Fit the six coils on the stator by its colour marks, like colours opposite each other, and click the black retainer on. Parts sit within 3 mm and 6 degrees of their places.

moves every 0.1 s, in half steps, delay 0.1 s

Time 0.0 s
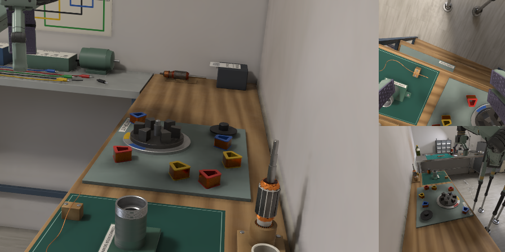C519 R435541438500600500471500596120e424509523

hold
B505500500
B518500500
B534500500
B546500500
B547500501
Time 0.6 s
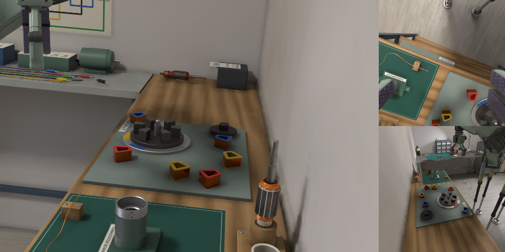C519 R446541441500600500471500596120e436509526

B539500501
B524500500
hold
hold
hold
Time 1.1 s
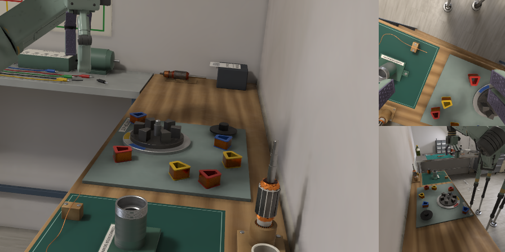C519 R457541444500600500471500596120e446509529

hold
hold
hold
R520508504500488500460
R543518509500470500460
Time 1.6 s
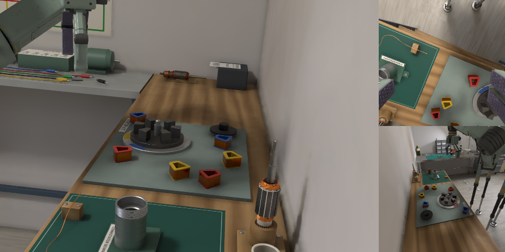C519 R457541444500600500471500596120e446509529

R577534516500448500460e499510510
R602548522500430500460e514528508
R616560524500420500460e515526505
R616564524501418498460e513518500
R612568525501418498460e526536497
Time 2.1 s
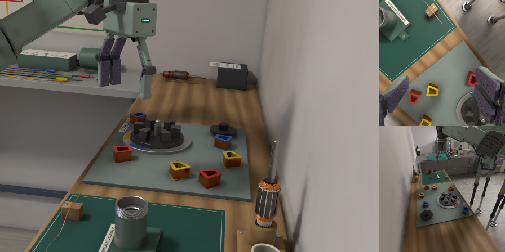C519 R480553449499600500425499566086e448513531

R608574522501418498468e531540494
R608584522501416498500
R601586519501418496500
R594592520499418496500
R587594517499420498500
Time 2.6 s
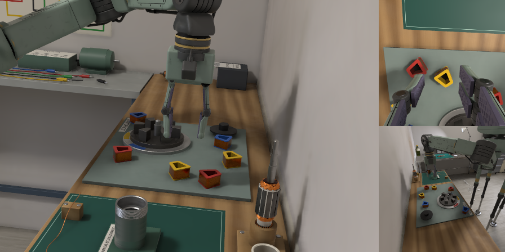C519 R507573455499600501400499498050e454521528

R567578513499436498500
R541554508501458498500
R520528504501478498500
hold
hold
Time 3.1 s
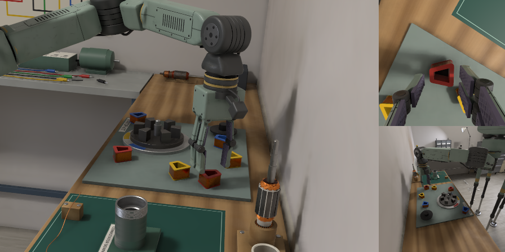C519 R520588458499600500409500458050e459527525

hold
hold
R501518498
R501532498500498500500
R500534500
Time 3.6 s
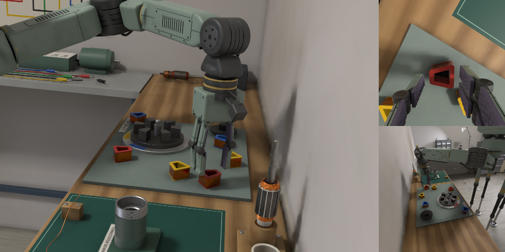C519 R519590457500600500409500458050e460527525

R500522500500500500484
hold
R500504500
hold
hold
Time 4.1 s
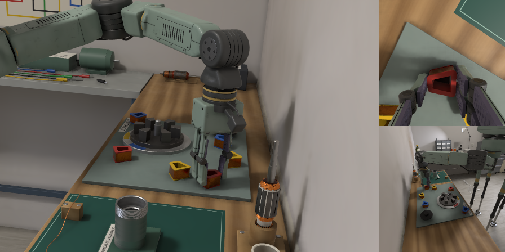C519 R520594457500600500409500458037e460529525

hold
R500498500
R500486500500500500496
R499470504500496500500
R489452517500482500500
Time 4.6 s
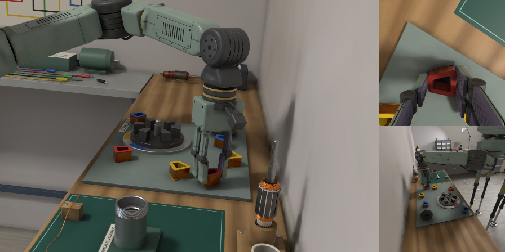C519 R520591458500600500410500457037e460528525

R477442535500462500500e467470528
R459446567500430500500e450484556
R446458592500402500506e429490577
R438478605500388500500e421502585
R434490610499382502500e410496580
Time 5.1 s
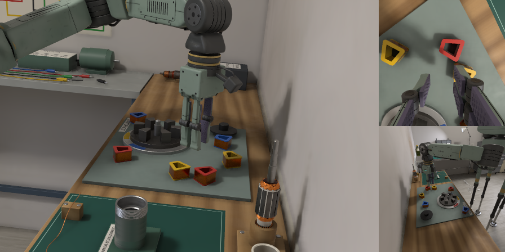C519 R510580473501600500446501416034e450524536

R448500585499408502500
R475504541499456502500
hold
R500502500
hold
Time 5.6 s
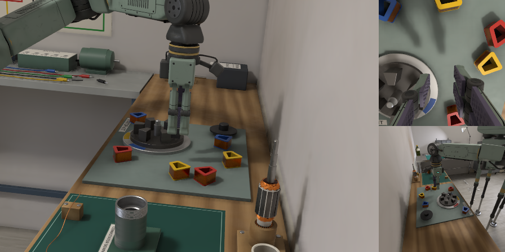C519 R502580486500600500495500400034e435523548

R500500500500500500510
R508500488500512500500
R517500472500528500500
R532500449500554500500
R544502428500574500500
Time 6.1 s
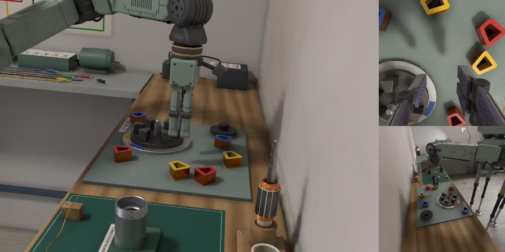C519 R504580483500600500482500402044e438523546

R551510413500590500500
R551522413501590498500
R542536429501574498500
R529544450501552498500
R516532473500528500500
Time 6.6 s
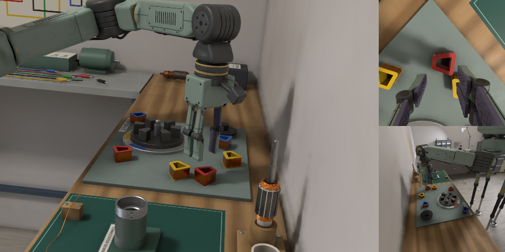C519 R516585463500600500422500438044e456530532

R507512492500510500500
hold
hold
R500516500
R498532499
R498534499
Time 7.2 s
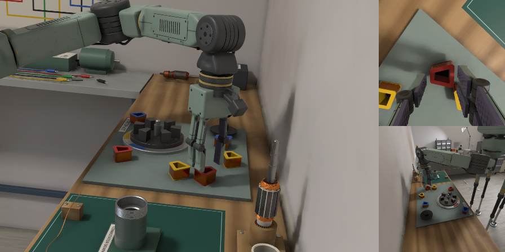C519 R518589461500600500417500444044e459533529

R500522500500500500490
hold
hold
R500500500
R500498500
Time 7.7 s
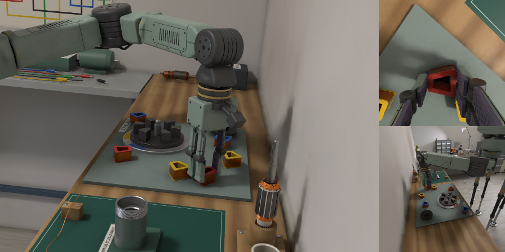C519 R517594460500600500417500444037e459536529

R500486500
R500472500500500500496
R500460500
R497456503500496500500
R491448516500482500500
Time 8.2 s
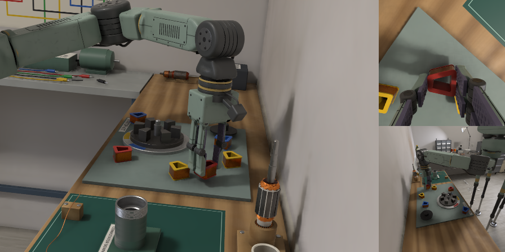C519 R517588461500600500417500444037e459532529

R479444536500464500500
R462448564500436500500
R448460585500412500500
R442476598500400500500
R440492599499396502500e411482568
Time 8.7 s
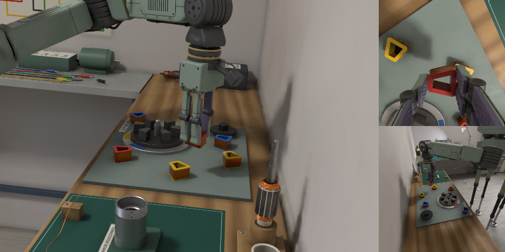C519 R510577472501600500448500415037e448525538

R439512601499396502500e415512569
R445524594499402502500e417518561
R457530575499422502500
R471528548499448502500
R484520525502474501500
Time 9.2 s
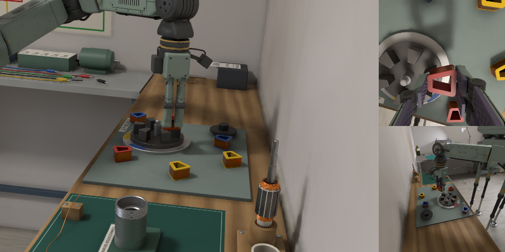C519 R495580497500600499534499406037e424525555

hold
hold
R500498500500500500500
R500500500
R500502500
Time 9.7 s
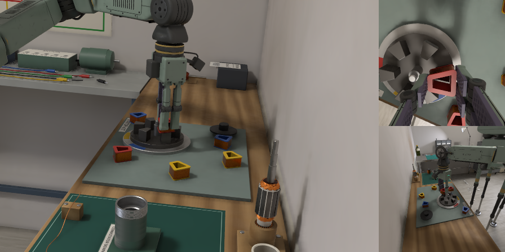C519 R494582499500600500541500409037e423524555

R501504498
R500508500
R500510500
R500510500
R500510500
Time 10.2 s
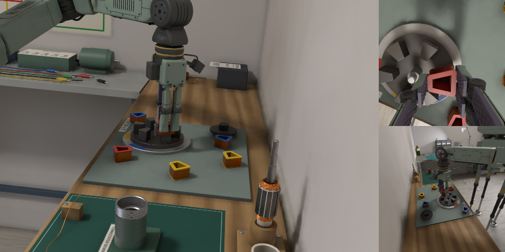C519 R494584499500600500541500409037e423525555

R500510500
R500510500
R500510500
R500510500
R500510500
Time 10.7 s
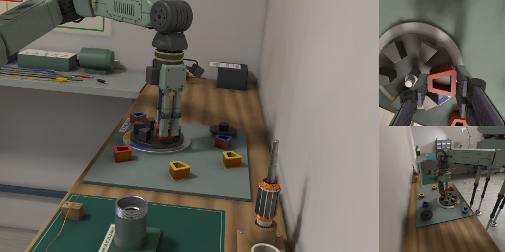C519 R494586499500600500541500409037e423526556

R500510500
R500510500
R500510500500500500510
R500508500500500500504
hold
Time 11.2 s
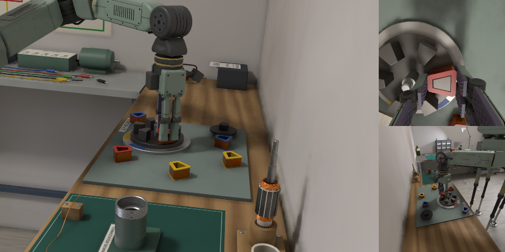C519 R494589499500600500541500409038e424527556

hold
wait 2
R500488500
R500474500
R500462500
R499458498500498500509
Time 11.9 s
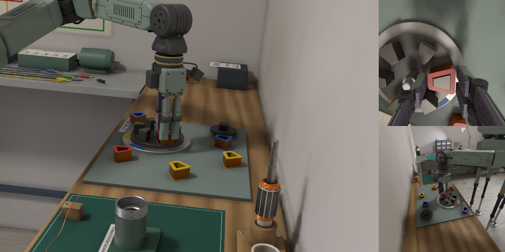C519 R494586499500600500541500409041e423526555

R504466480
R511480457499496502500
R520490425499490502500e565512471
R529494396500486500500e588520457
R531510380500486500500
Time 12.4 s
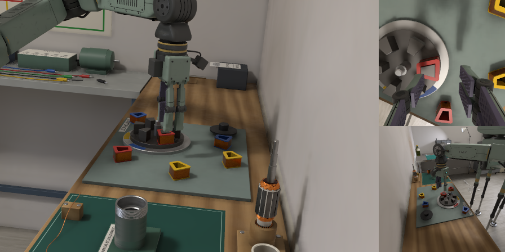C519 R497580488500600500546500411050e435525549

R530526384500486500500
R522538411500490500500
R516542440499492498500
R507532471499496498500
R503512490
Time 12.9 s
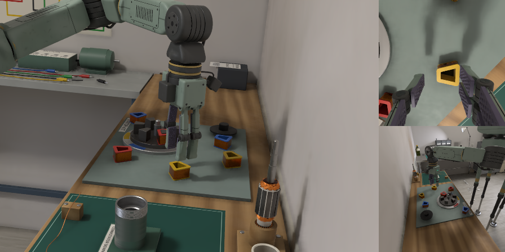C519 R503587465500600500554500416050e449526537

R500500500
hold
R500504500
R500516500
R500530500
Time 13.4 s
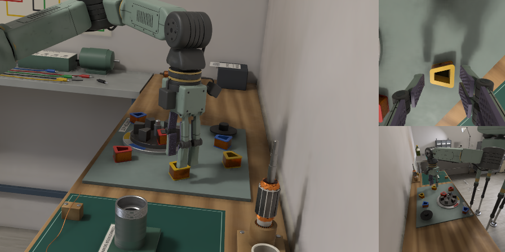C519 R503589464500600500554500416050e450527537

R500530500
R500522500500500500483
R500510500
hold
hold
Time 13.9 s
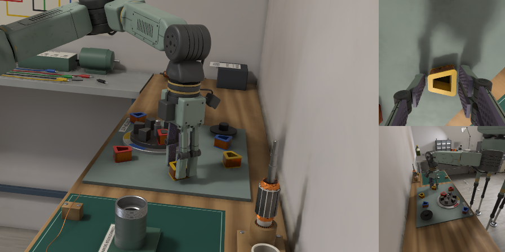C519 R503594464500600500554500416044e450529538

hold
hold
R500498500
R500486500
R501470504500498500500
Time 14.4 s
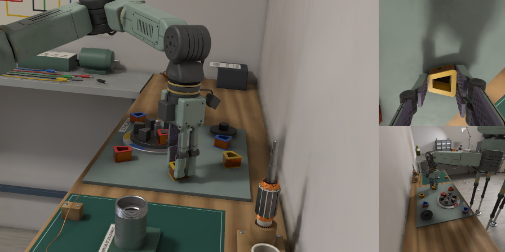C519 R503594464500600500554500416037e450529538

R499454518500490500500
R497444539500478500500
R496446570500460500500e455482533
R494456596499442502500e445508551
R494476611499434502500e440516555
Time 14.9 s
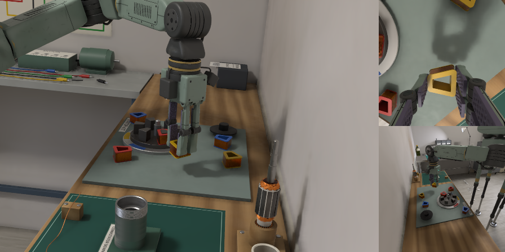C519 R503583472501600500567500425037e444524541

R493492615500432500500e435508550
R494502613502434501500e434496541
R494508607500438500500
R496512584500450500500
R496510555502466501500
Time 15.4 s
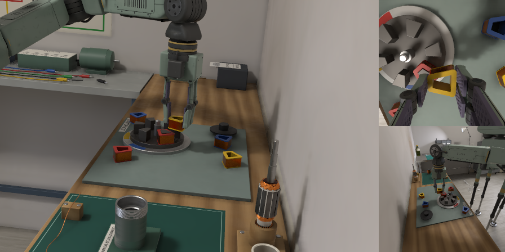C519 R501580501500600500597500475037e427525553

R498506527502484501500
hold
hold
R500500500
hold
R500502500
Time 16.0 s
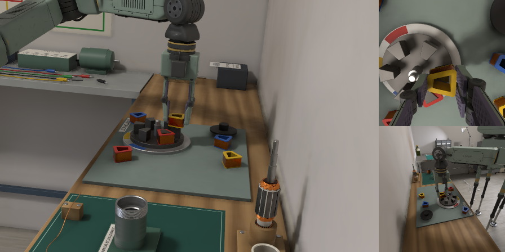C519 R501582508500600500600500490037e423525555

R498506499
R498508499
R500510500
R500510500
R500512500
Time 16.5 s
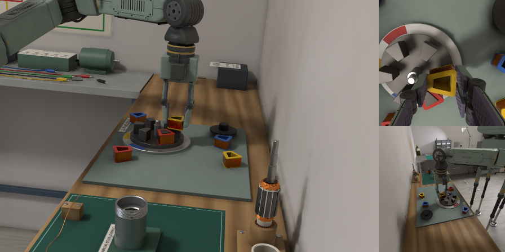C519 R501584508500600500600500490037e423526556

R500512500
R500510500
R500510500
R500510500
R500510500
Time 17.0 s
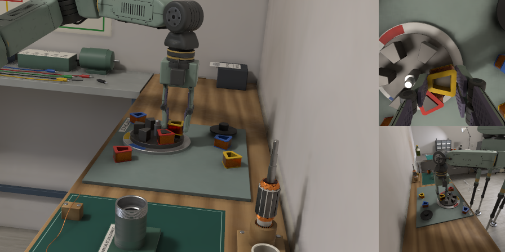C519 R501587508500600500600500490037e424527556

R500510500
R500510500
R500510500500500500510
R500506500500500500504
hold
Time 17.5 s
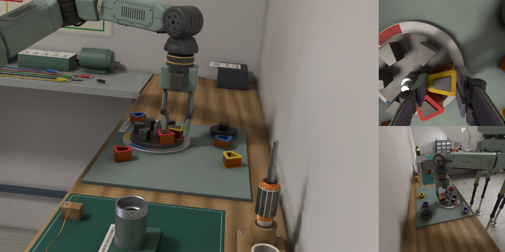C519 R501590508500600500600500490042e424528556

hold
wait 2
R500488500
R500476500
R500462500
R502458501500500500509
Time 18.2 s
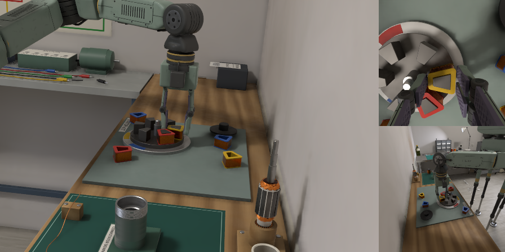C519 R501587508500600500600500490041e424527556

R516466501498504501500
R535478500496510501500
R562490502493520502500
R587496503491528502500
R598510502489530503500
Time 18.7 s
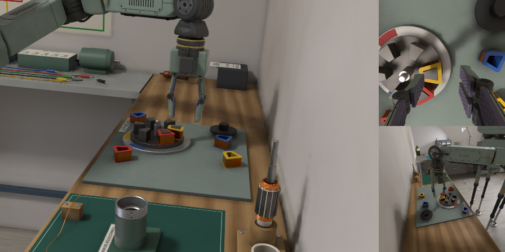C519 R508580508499600497599500483050e429526553

R596524501489530503500
R575538501491524502500
R551542503496516501500
R527528502499508498500
hold
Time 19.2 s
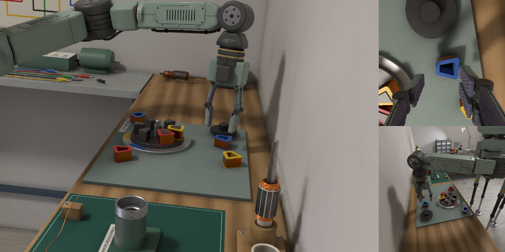C519 R529587509494599489592501460050e447536543

R500500500
R498500499500500500500
hold
R500504500
R500518500
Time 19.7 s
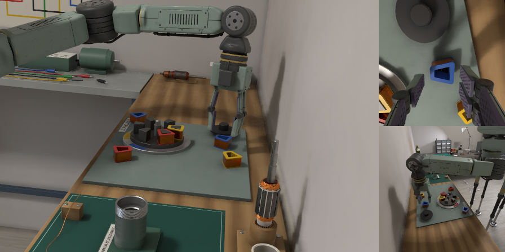C519 R529588509495599489592500460050e447536543

R502534501
R502536501
R499524502500500500483
hold
R500502500
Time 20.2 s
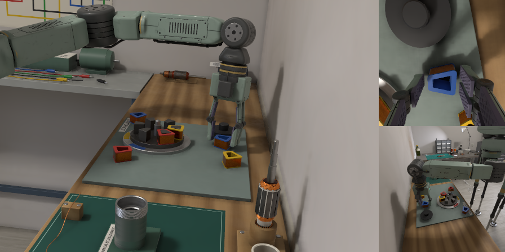C519 R529594509495599489592500460046e447539544

hold
hold
hold
R500498500
R500486500
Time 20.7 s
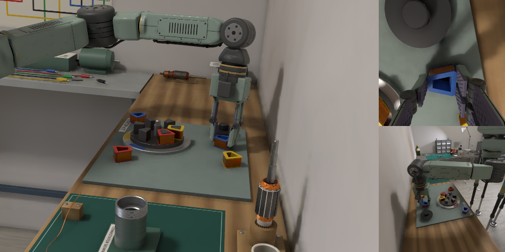C519 R529594509495599489592500460037e447539544

R498472499500498500500
R487452502500484500500
R470442510500466500500e467472519
R445446517500438500500e439468538
R427458520500416500500
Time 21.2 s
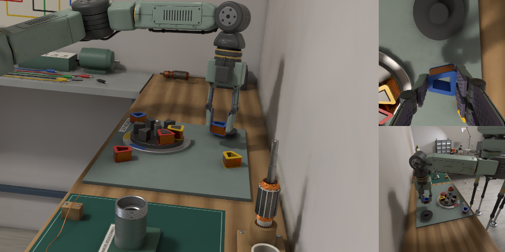C519 R524583511498599488598500483037e440533548

R416474523500402500500
R412490524498398501500
R412504524498396501500
R418508524498404501500
R437510517499424502500
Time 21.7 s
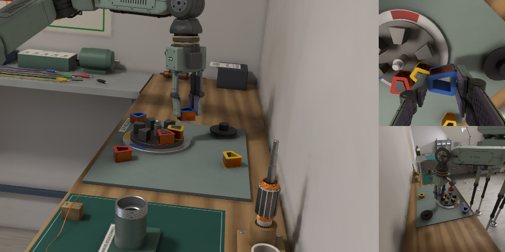C519 R504580516508599491581499559037e418524557

R457510512499450502500
R477508506499474502500e476480497
Re490488497
R500500500500498500500
hold
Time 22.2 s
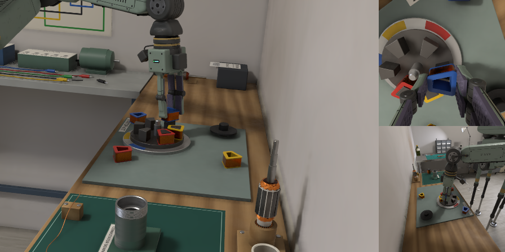C519 R496582518510599493558500581037e406517558

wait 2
R499502502
R499506502
R500508500
R500510500
R500510500
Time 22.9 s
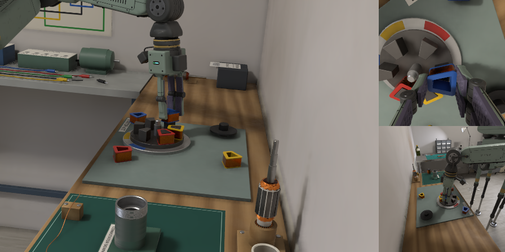C519 R496583518510599493558500582037e406518558

R500510500
R500510500e501496498
R500510500e501496498
R500510500e501496498
R500510500e501498498
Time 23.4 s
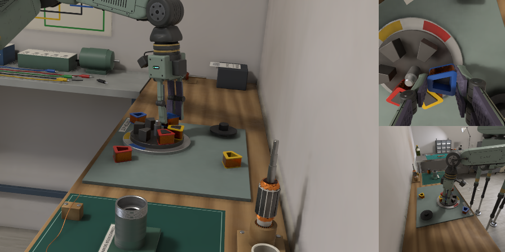C519 R496586518510599493558500581037e407518558

R500510500e501498498
R500510500e502502501
R500510500e502500501
R500510500500500500510e502498499
R500506500500500500504
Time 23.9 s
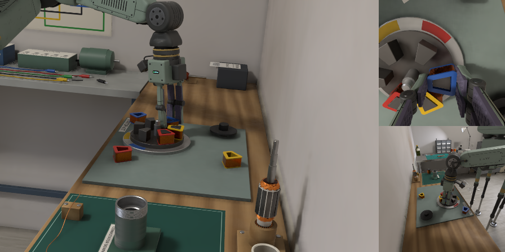C519 R496589518510599493558500581037e407518558

hold
hold
hold
hold
R500488500
R500476500
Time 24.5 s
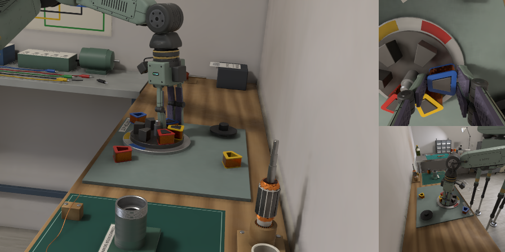C519 R496589518510599493558500581041e407517558

R500464500e498500501
R501458498500504500509e501510504
R509468490501516502500e516512501
R521482479503534505500
R538490463507564506500
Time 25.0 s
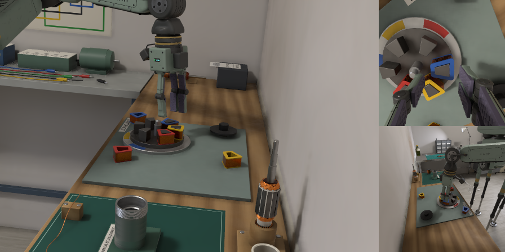C519 R497581517509599493564500577050e408518558

R553492449508588507500e597536481
R561496443511600505500e610550474
R562500439512604503500e604540464
R562500439515604500500e593522454
R559500440513604498500
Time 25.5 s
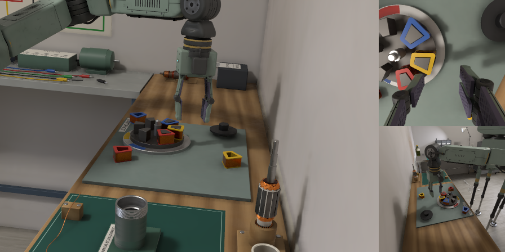C519 R511579504500600498600500507050e431526552

R561502441514606496500
R561506441512604493500
R559516440511604491500
R557526442509598490500
R545534455505578491500
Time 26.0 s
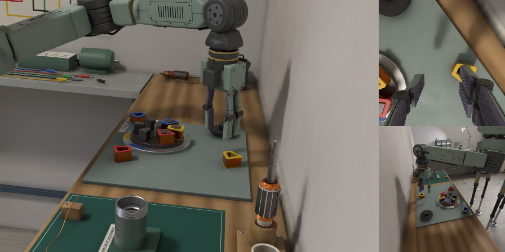C519 R528582487508599507559501419050e451531537

R532534470502554492500
R514522487501526496500
R506510495501510498500
hold
hold
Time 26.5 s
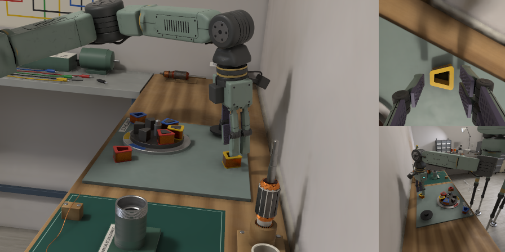C519 R532587483513599505537500407050e454534536

R500518500
R500536500
R500538500
R499524502500500500483
hold
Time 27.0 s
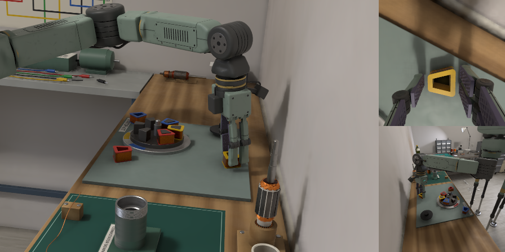C519 R532593483513599505537500407050e454537536

R500502500
hold
hold
hold
R500498500
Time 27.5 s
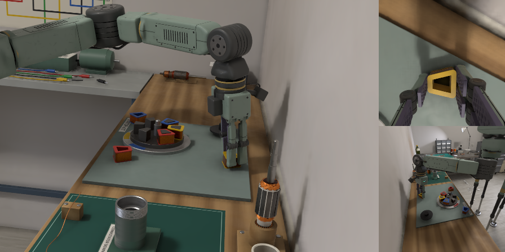C519 R532594483513599505537500407037e454537537

R500486500
R498470501500502500500
R485444508500516500500
R468426516500534500500
R443426529500560500500
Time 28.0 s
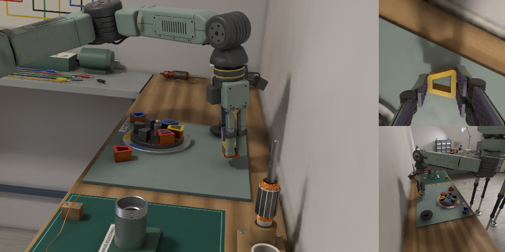C519 R529584484514599504526500404037e451533539

R424442540500584500500e432498561
R414468545499594502500e426524568
R411488547499598502500
R411498547499600502500
R411500547501600502500
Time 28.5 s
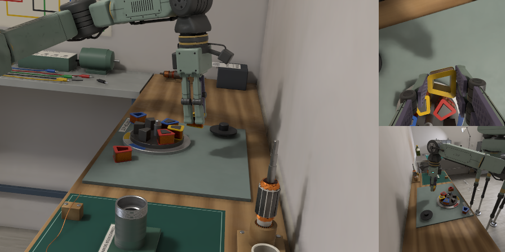C519 R508575495513599492448500415037e432538555

R409502546501600502500
R409506546499600502500e422520538
R411516547499600502500e411494532
R416524544501594502500e419498526
R432530534499576502500e432496518
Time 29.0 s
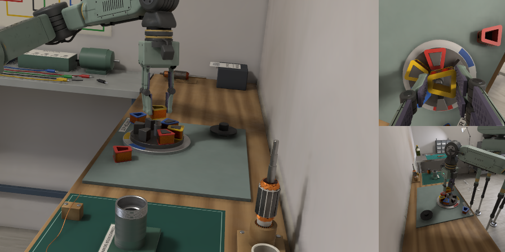C519 R485578507503599487401501485037e411542564

R454530522499552502500e453498511
R478518512499526502500
R493506504500510500500
hold
hold
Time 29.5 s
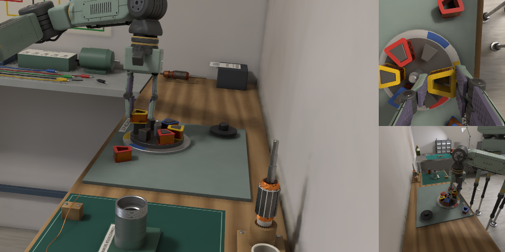C519 R479582510499599486400500510037e405542566

R500500500
R498504499
R498506499
R501508498
R500510500
R500512500
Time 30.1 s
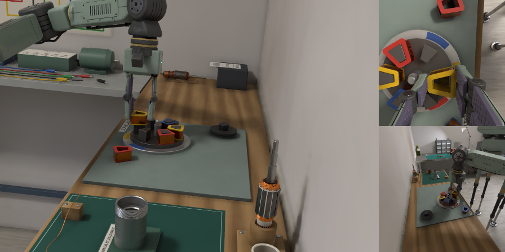C519 R479583510499599486400500510037e405542566

R500510500
R500508500
R500510500
R500510500
R500510500
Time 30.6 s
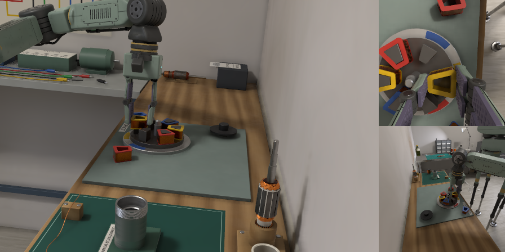C519 R479586510499599486400500510037e404544566

R500510500
R500510500
R500510500
R500510500500500500510
R500506500500500500504
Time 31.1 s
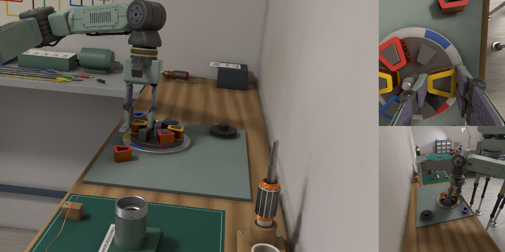C519 R479589510499599486400500510037e404545566

hold
hold
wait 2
R500488500
R500476500
R500462500
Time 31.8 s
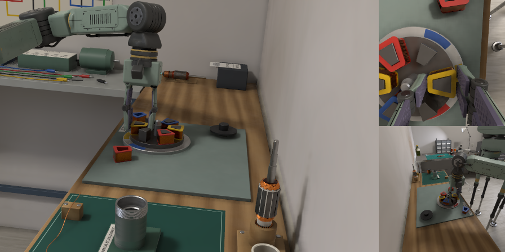C519 R479588510499599486400500510041e404544566

R499460502500498500509
R499466516502488501500
R495480538506472502500
R492488571510450501500
R491496595512432501500
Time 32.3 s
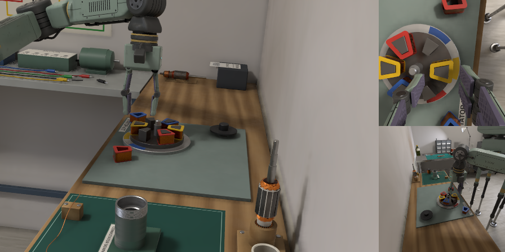C519 R478580514500599488400500500050e402540566

R490510605512422503500
R490526603511422505500
R492538583511440505500
R494542557507460504500
R496530528504480501500
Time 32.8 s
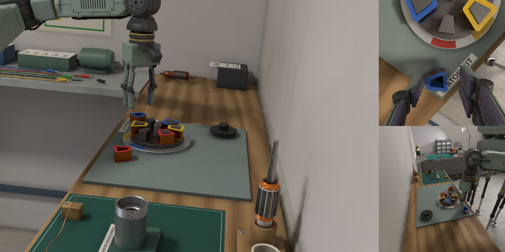C519 R476584538501600498418500442050e390535566

hold
R501502498502500501500
R501500498
R500502500
R500516500
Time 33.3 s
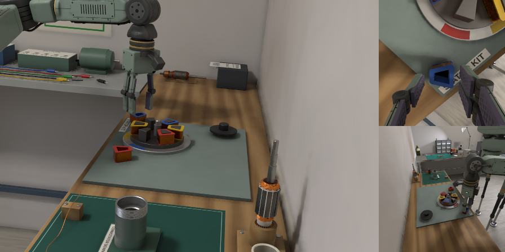C519 R475588542500600500424500435050e389536566

R500530500
R500532500
R500522500500500500483
hold
hold
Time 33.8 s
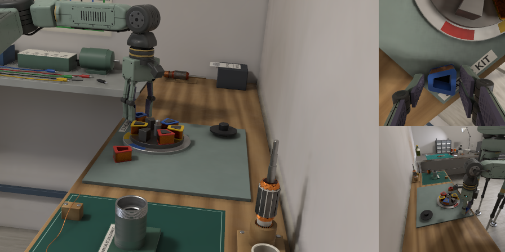C519 R475594542500600500424500435049e389539567

R501500498
hold
hold
R500498500
R500486500
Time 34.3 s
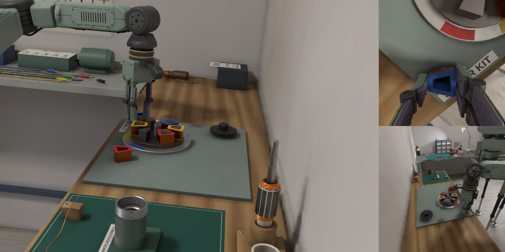C519 R475594542500600500424500435037e389539567

R501472498
R503454484500498500500
R507442462500494500500
R513444433500488500500
R518458409500484500500
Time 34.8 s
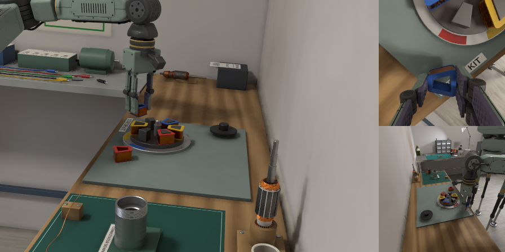C519 R476586538500600500425500434037e391534566

R520478397500482500500
R521490394498482499500
R519502393498482499500
R519508401498484499500
R515512421498488499500
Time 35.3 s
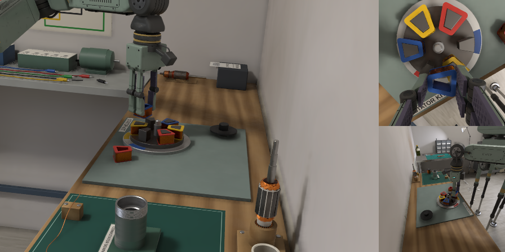C519 R481580510500600501438500422037e409524560

R510510447498490499500
R505506474
hold
hold
R499500502
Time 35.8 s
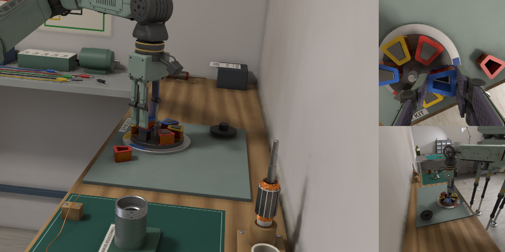C519 R483582500500600500442500418037e414523558

hold
R500502500
R500506500
R500508500
R500510500
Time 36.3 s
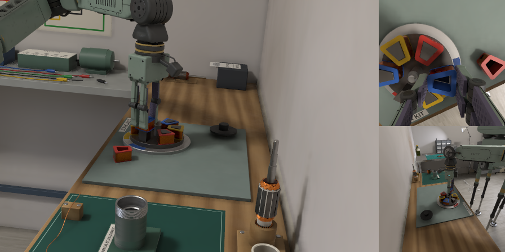C519 R483583500500600500442500418037e414523558

R500510500
R500510500
R500510500
R500510500
R500510500
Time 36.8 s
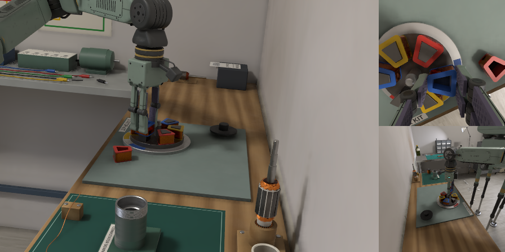C519 R483586500500600500442500418037e414525559

R500510500
R500510500
R500510500
R500510500
R500510500500500500510
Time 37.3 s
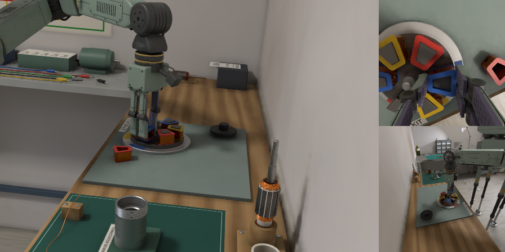C519 R483588500500600500442500418037e414526559

R500506500500500500504
hold
R500500500
hold
hold
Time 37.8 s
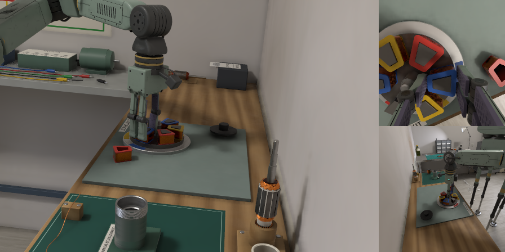C519 R483590500500600500442500418041e414526559

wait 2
R500488500
R500476500
R500462500
R499458498500502500509
R490464485502516501500
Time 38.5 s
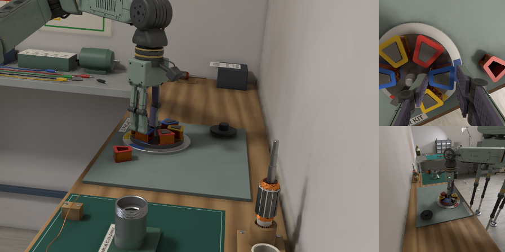C519 R483584500500600500442500419041e414524559

R480478463500536500500
R464496431500564500500
R453510411500584500500
R459534421500574500500
R472550448499552502500
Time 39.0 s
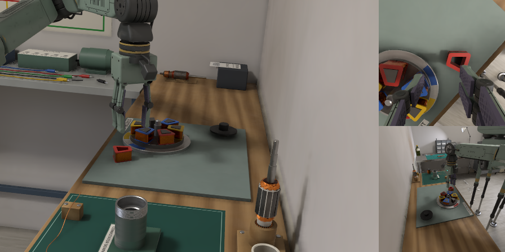C519 R475583484501600500409501460050e421526557

R485540473499528502500
R495516490
hold
hold
R499516502
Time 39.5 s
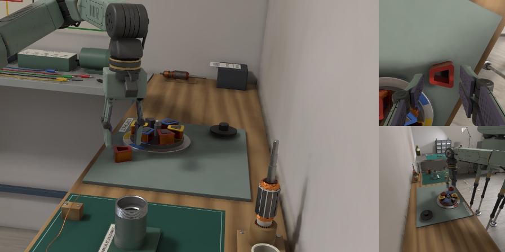C519 R473588480500600500404500471050e424529556

R500532500
R500534500
R502522501500500500483
hold
R500502500
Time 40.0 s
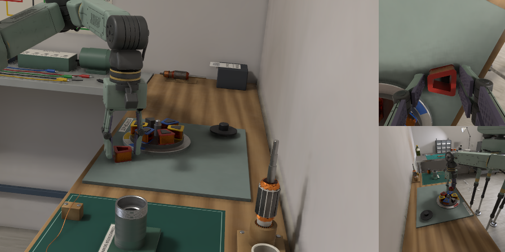C519 R473594480500600500404500471046e424531557

hold
hold
hold
R500498500
R500488500
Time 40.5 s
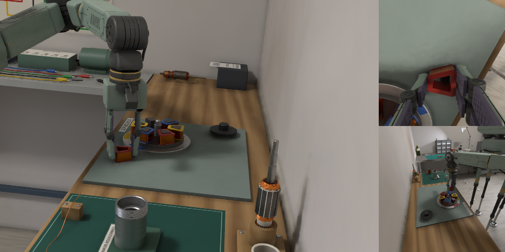C519 R473594480500600500404500471037e424531557

R501470502500502500500
R506444516500516500500
R511426534500536500500
R519428562500566500500
R527442585500590500500
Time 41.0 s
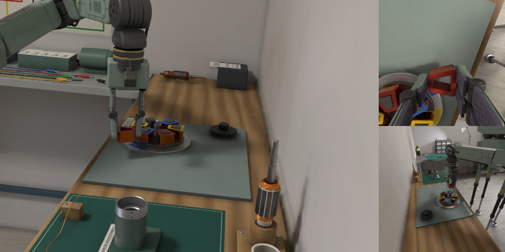C519 R474582485500600500401500488037e422529558

R531468599500604500500
R533490601502608501500
R531510599502606499500e478552517
R530522590502598499500e469522514
R524530574502580499500e464488508
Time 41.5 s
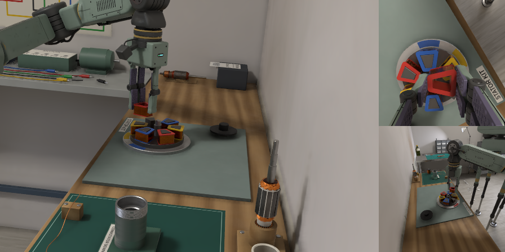C519 R482577510500600499430501571037e415542563

R518530551502556499500e470472504
R509520528502530499500e481476501
Re492488500
R499502502500502500500
hold
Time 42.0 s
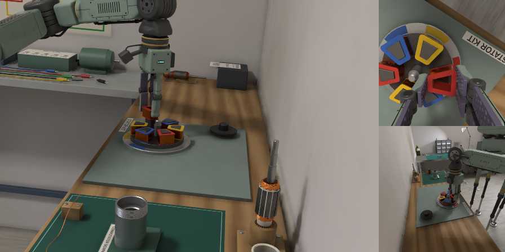C519 R485582519500600500459500591037e408538564

hold
hold
R501502498e499488498
R501504498e494484498
R500506500e495480496
R500508500e492482498
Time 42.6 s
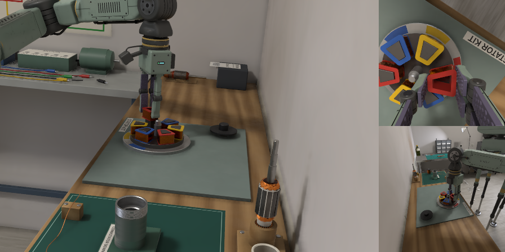C519 R485583519500600500459500591037e408537564

R500510500e496490499
R500510500e498502501
R500512500e500502500
R500512500e500504500
R500510500
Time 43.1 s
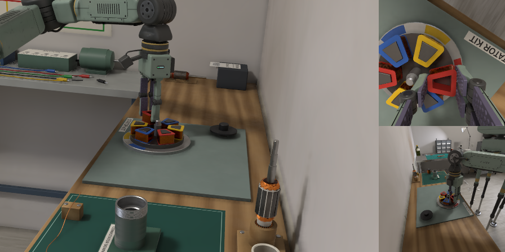C519 R485586519500600500459500591037e407535564

R500510500
R500510500
R500510500
R500510500
R500510500500500500510
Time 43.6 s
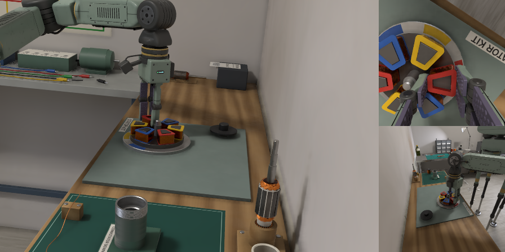C519 R485588519500600500459500591037e407536564

R500506500500500500504
hold
hold
hold
hold
R500488500
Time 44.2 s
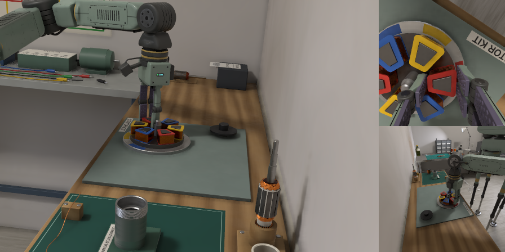C519 R485589519500600500459500591041e407537564

R500476500
R500462500
R504458501
R519466506
R541482510
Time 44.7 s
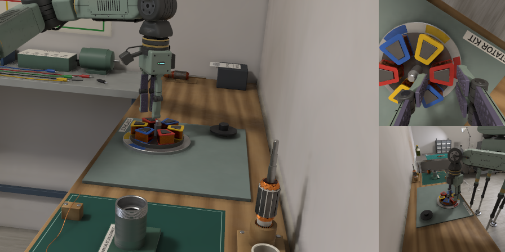C519 R486581519500600500459500591041e408533563

R576490518
R601494524
R615496526
R621502527
R621514529
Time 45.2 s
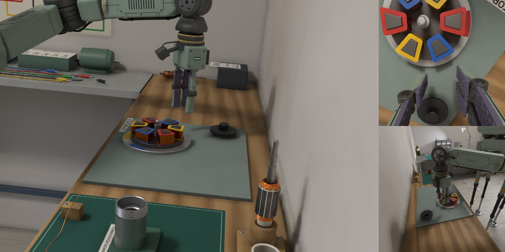C519 R508579525499600500459500591041e423533558

R615526528
R589534522
R560532516
R531522509
R512508503
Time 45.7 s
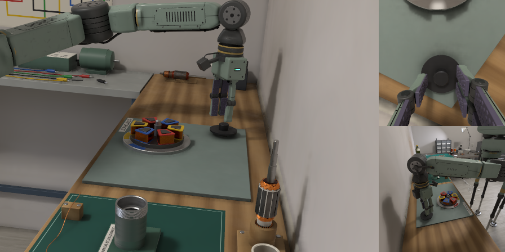C519 R532586530499600500459500591041e444537546

hold
hold
R500518500
R500534500
R500536500
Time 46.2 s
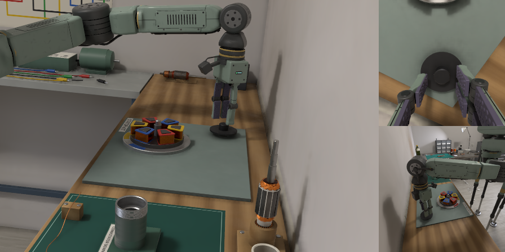C519 R532588530500600500459500591041e444538547

R500522500500500500476
R500508500
hold
hold
hold
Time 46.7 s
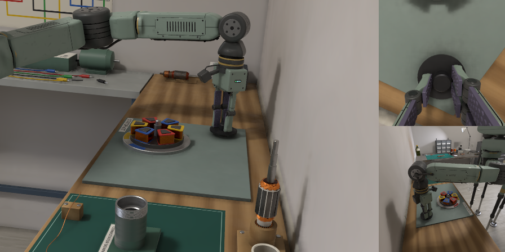C519 R532593530500600500459500591025e443540547

hold
hold
R500500500500500500492
R500498500
R500488500
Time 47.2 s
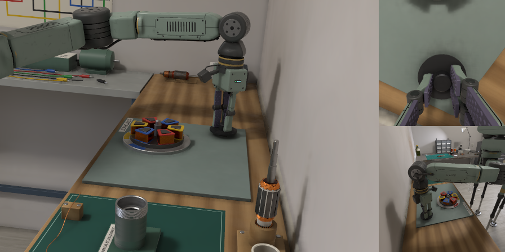C519 R532593530500600500459500591024e443540547

R497472497
R482452491
R463442483
R432444468
R407456454
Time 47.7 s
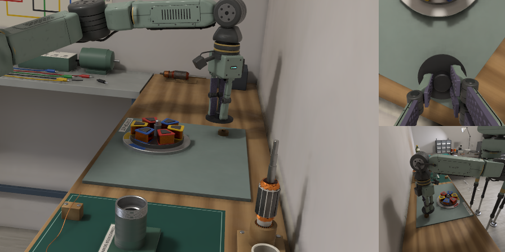C519 R527582528501600500459500591024e441536548

R395474446
R391490445
R391504445
R398510449
R420512460
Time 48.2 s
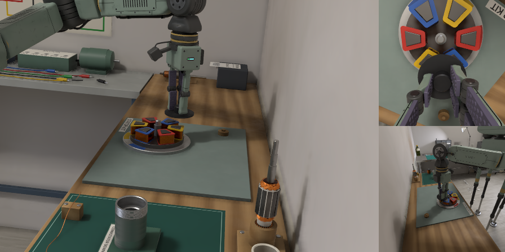C519 R500578514501600501459500591024e423531557

R443512473
R473508486
hold
hold
hold
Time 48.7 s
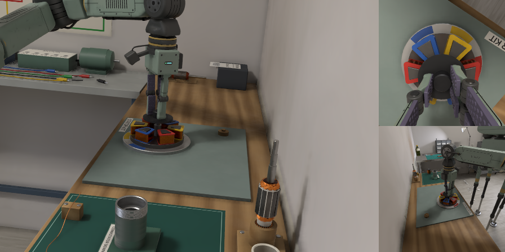C519 R490580509500600500459500591024e416532560

R500506500
R500510500
R500514500
R500516500
R500520500
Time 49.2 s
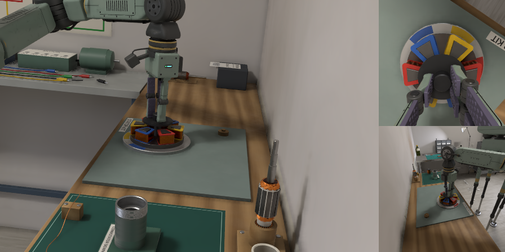C519 R490582509500600500459500591024e416533561

R500524500
R500528500
R500536500
R500538500
R500532500
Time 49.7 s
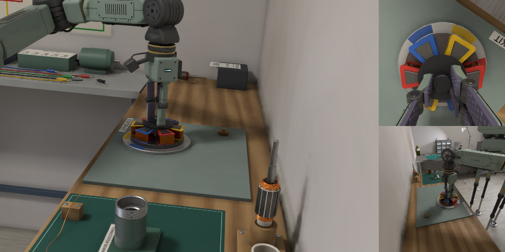C519 R490584509500600500459500591024e417534561

R500522500
R500510500
R500502500
R500496500
R500494500
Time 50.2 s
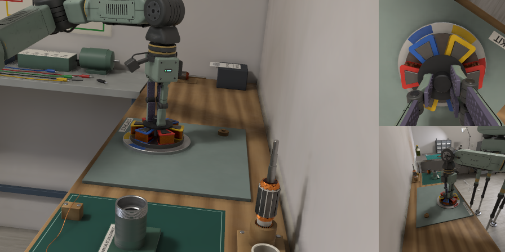C519 R490584509500600500459500591024e416534561

hold
hold
R500500500
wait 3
R500500500500500500510
R500500500500500500509
hold
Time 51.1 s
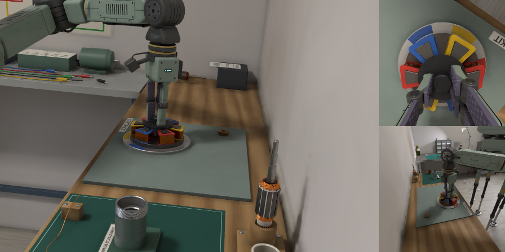C519 R490584509500600500459500591026e416534561

hold
R500494500500500500517
R500480500
R498460499500500500529
R496438499
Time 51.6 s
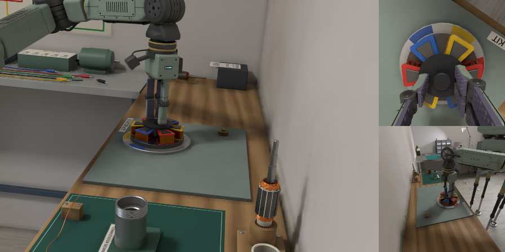C519 R490582509500600500459500591040e416533561

R489424501500500500522
R483414501
R479420502
R477434501
R480456503
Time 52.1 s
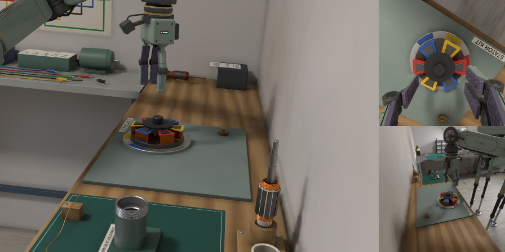C519 R486562509500600500459500591066e414524559

R489478503
hold
hold
hold
hold
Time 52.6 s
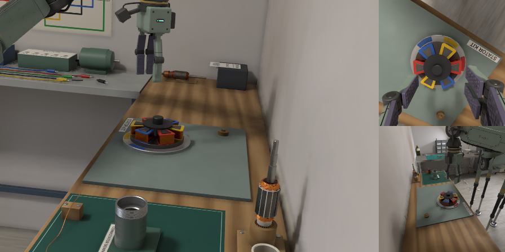C519 R484558510500600500459500591066e412522558

hold
hold
hold
hold
hold
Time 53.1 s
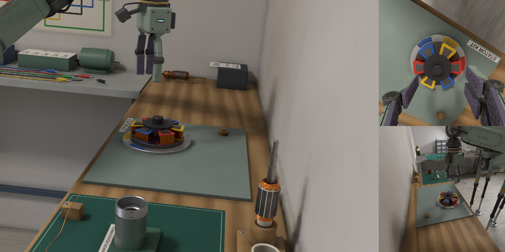C519 R484558510500600500459500591066e412522558

done
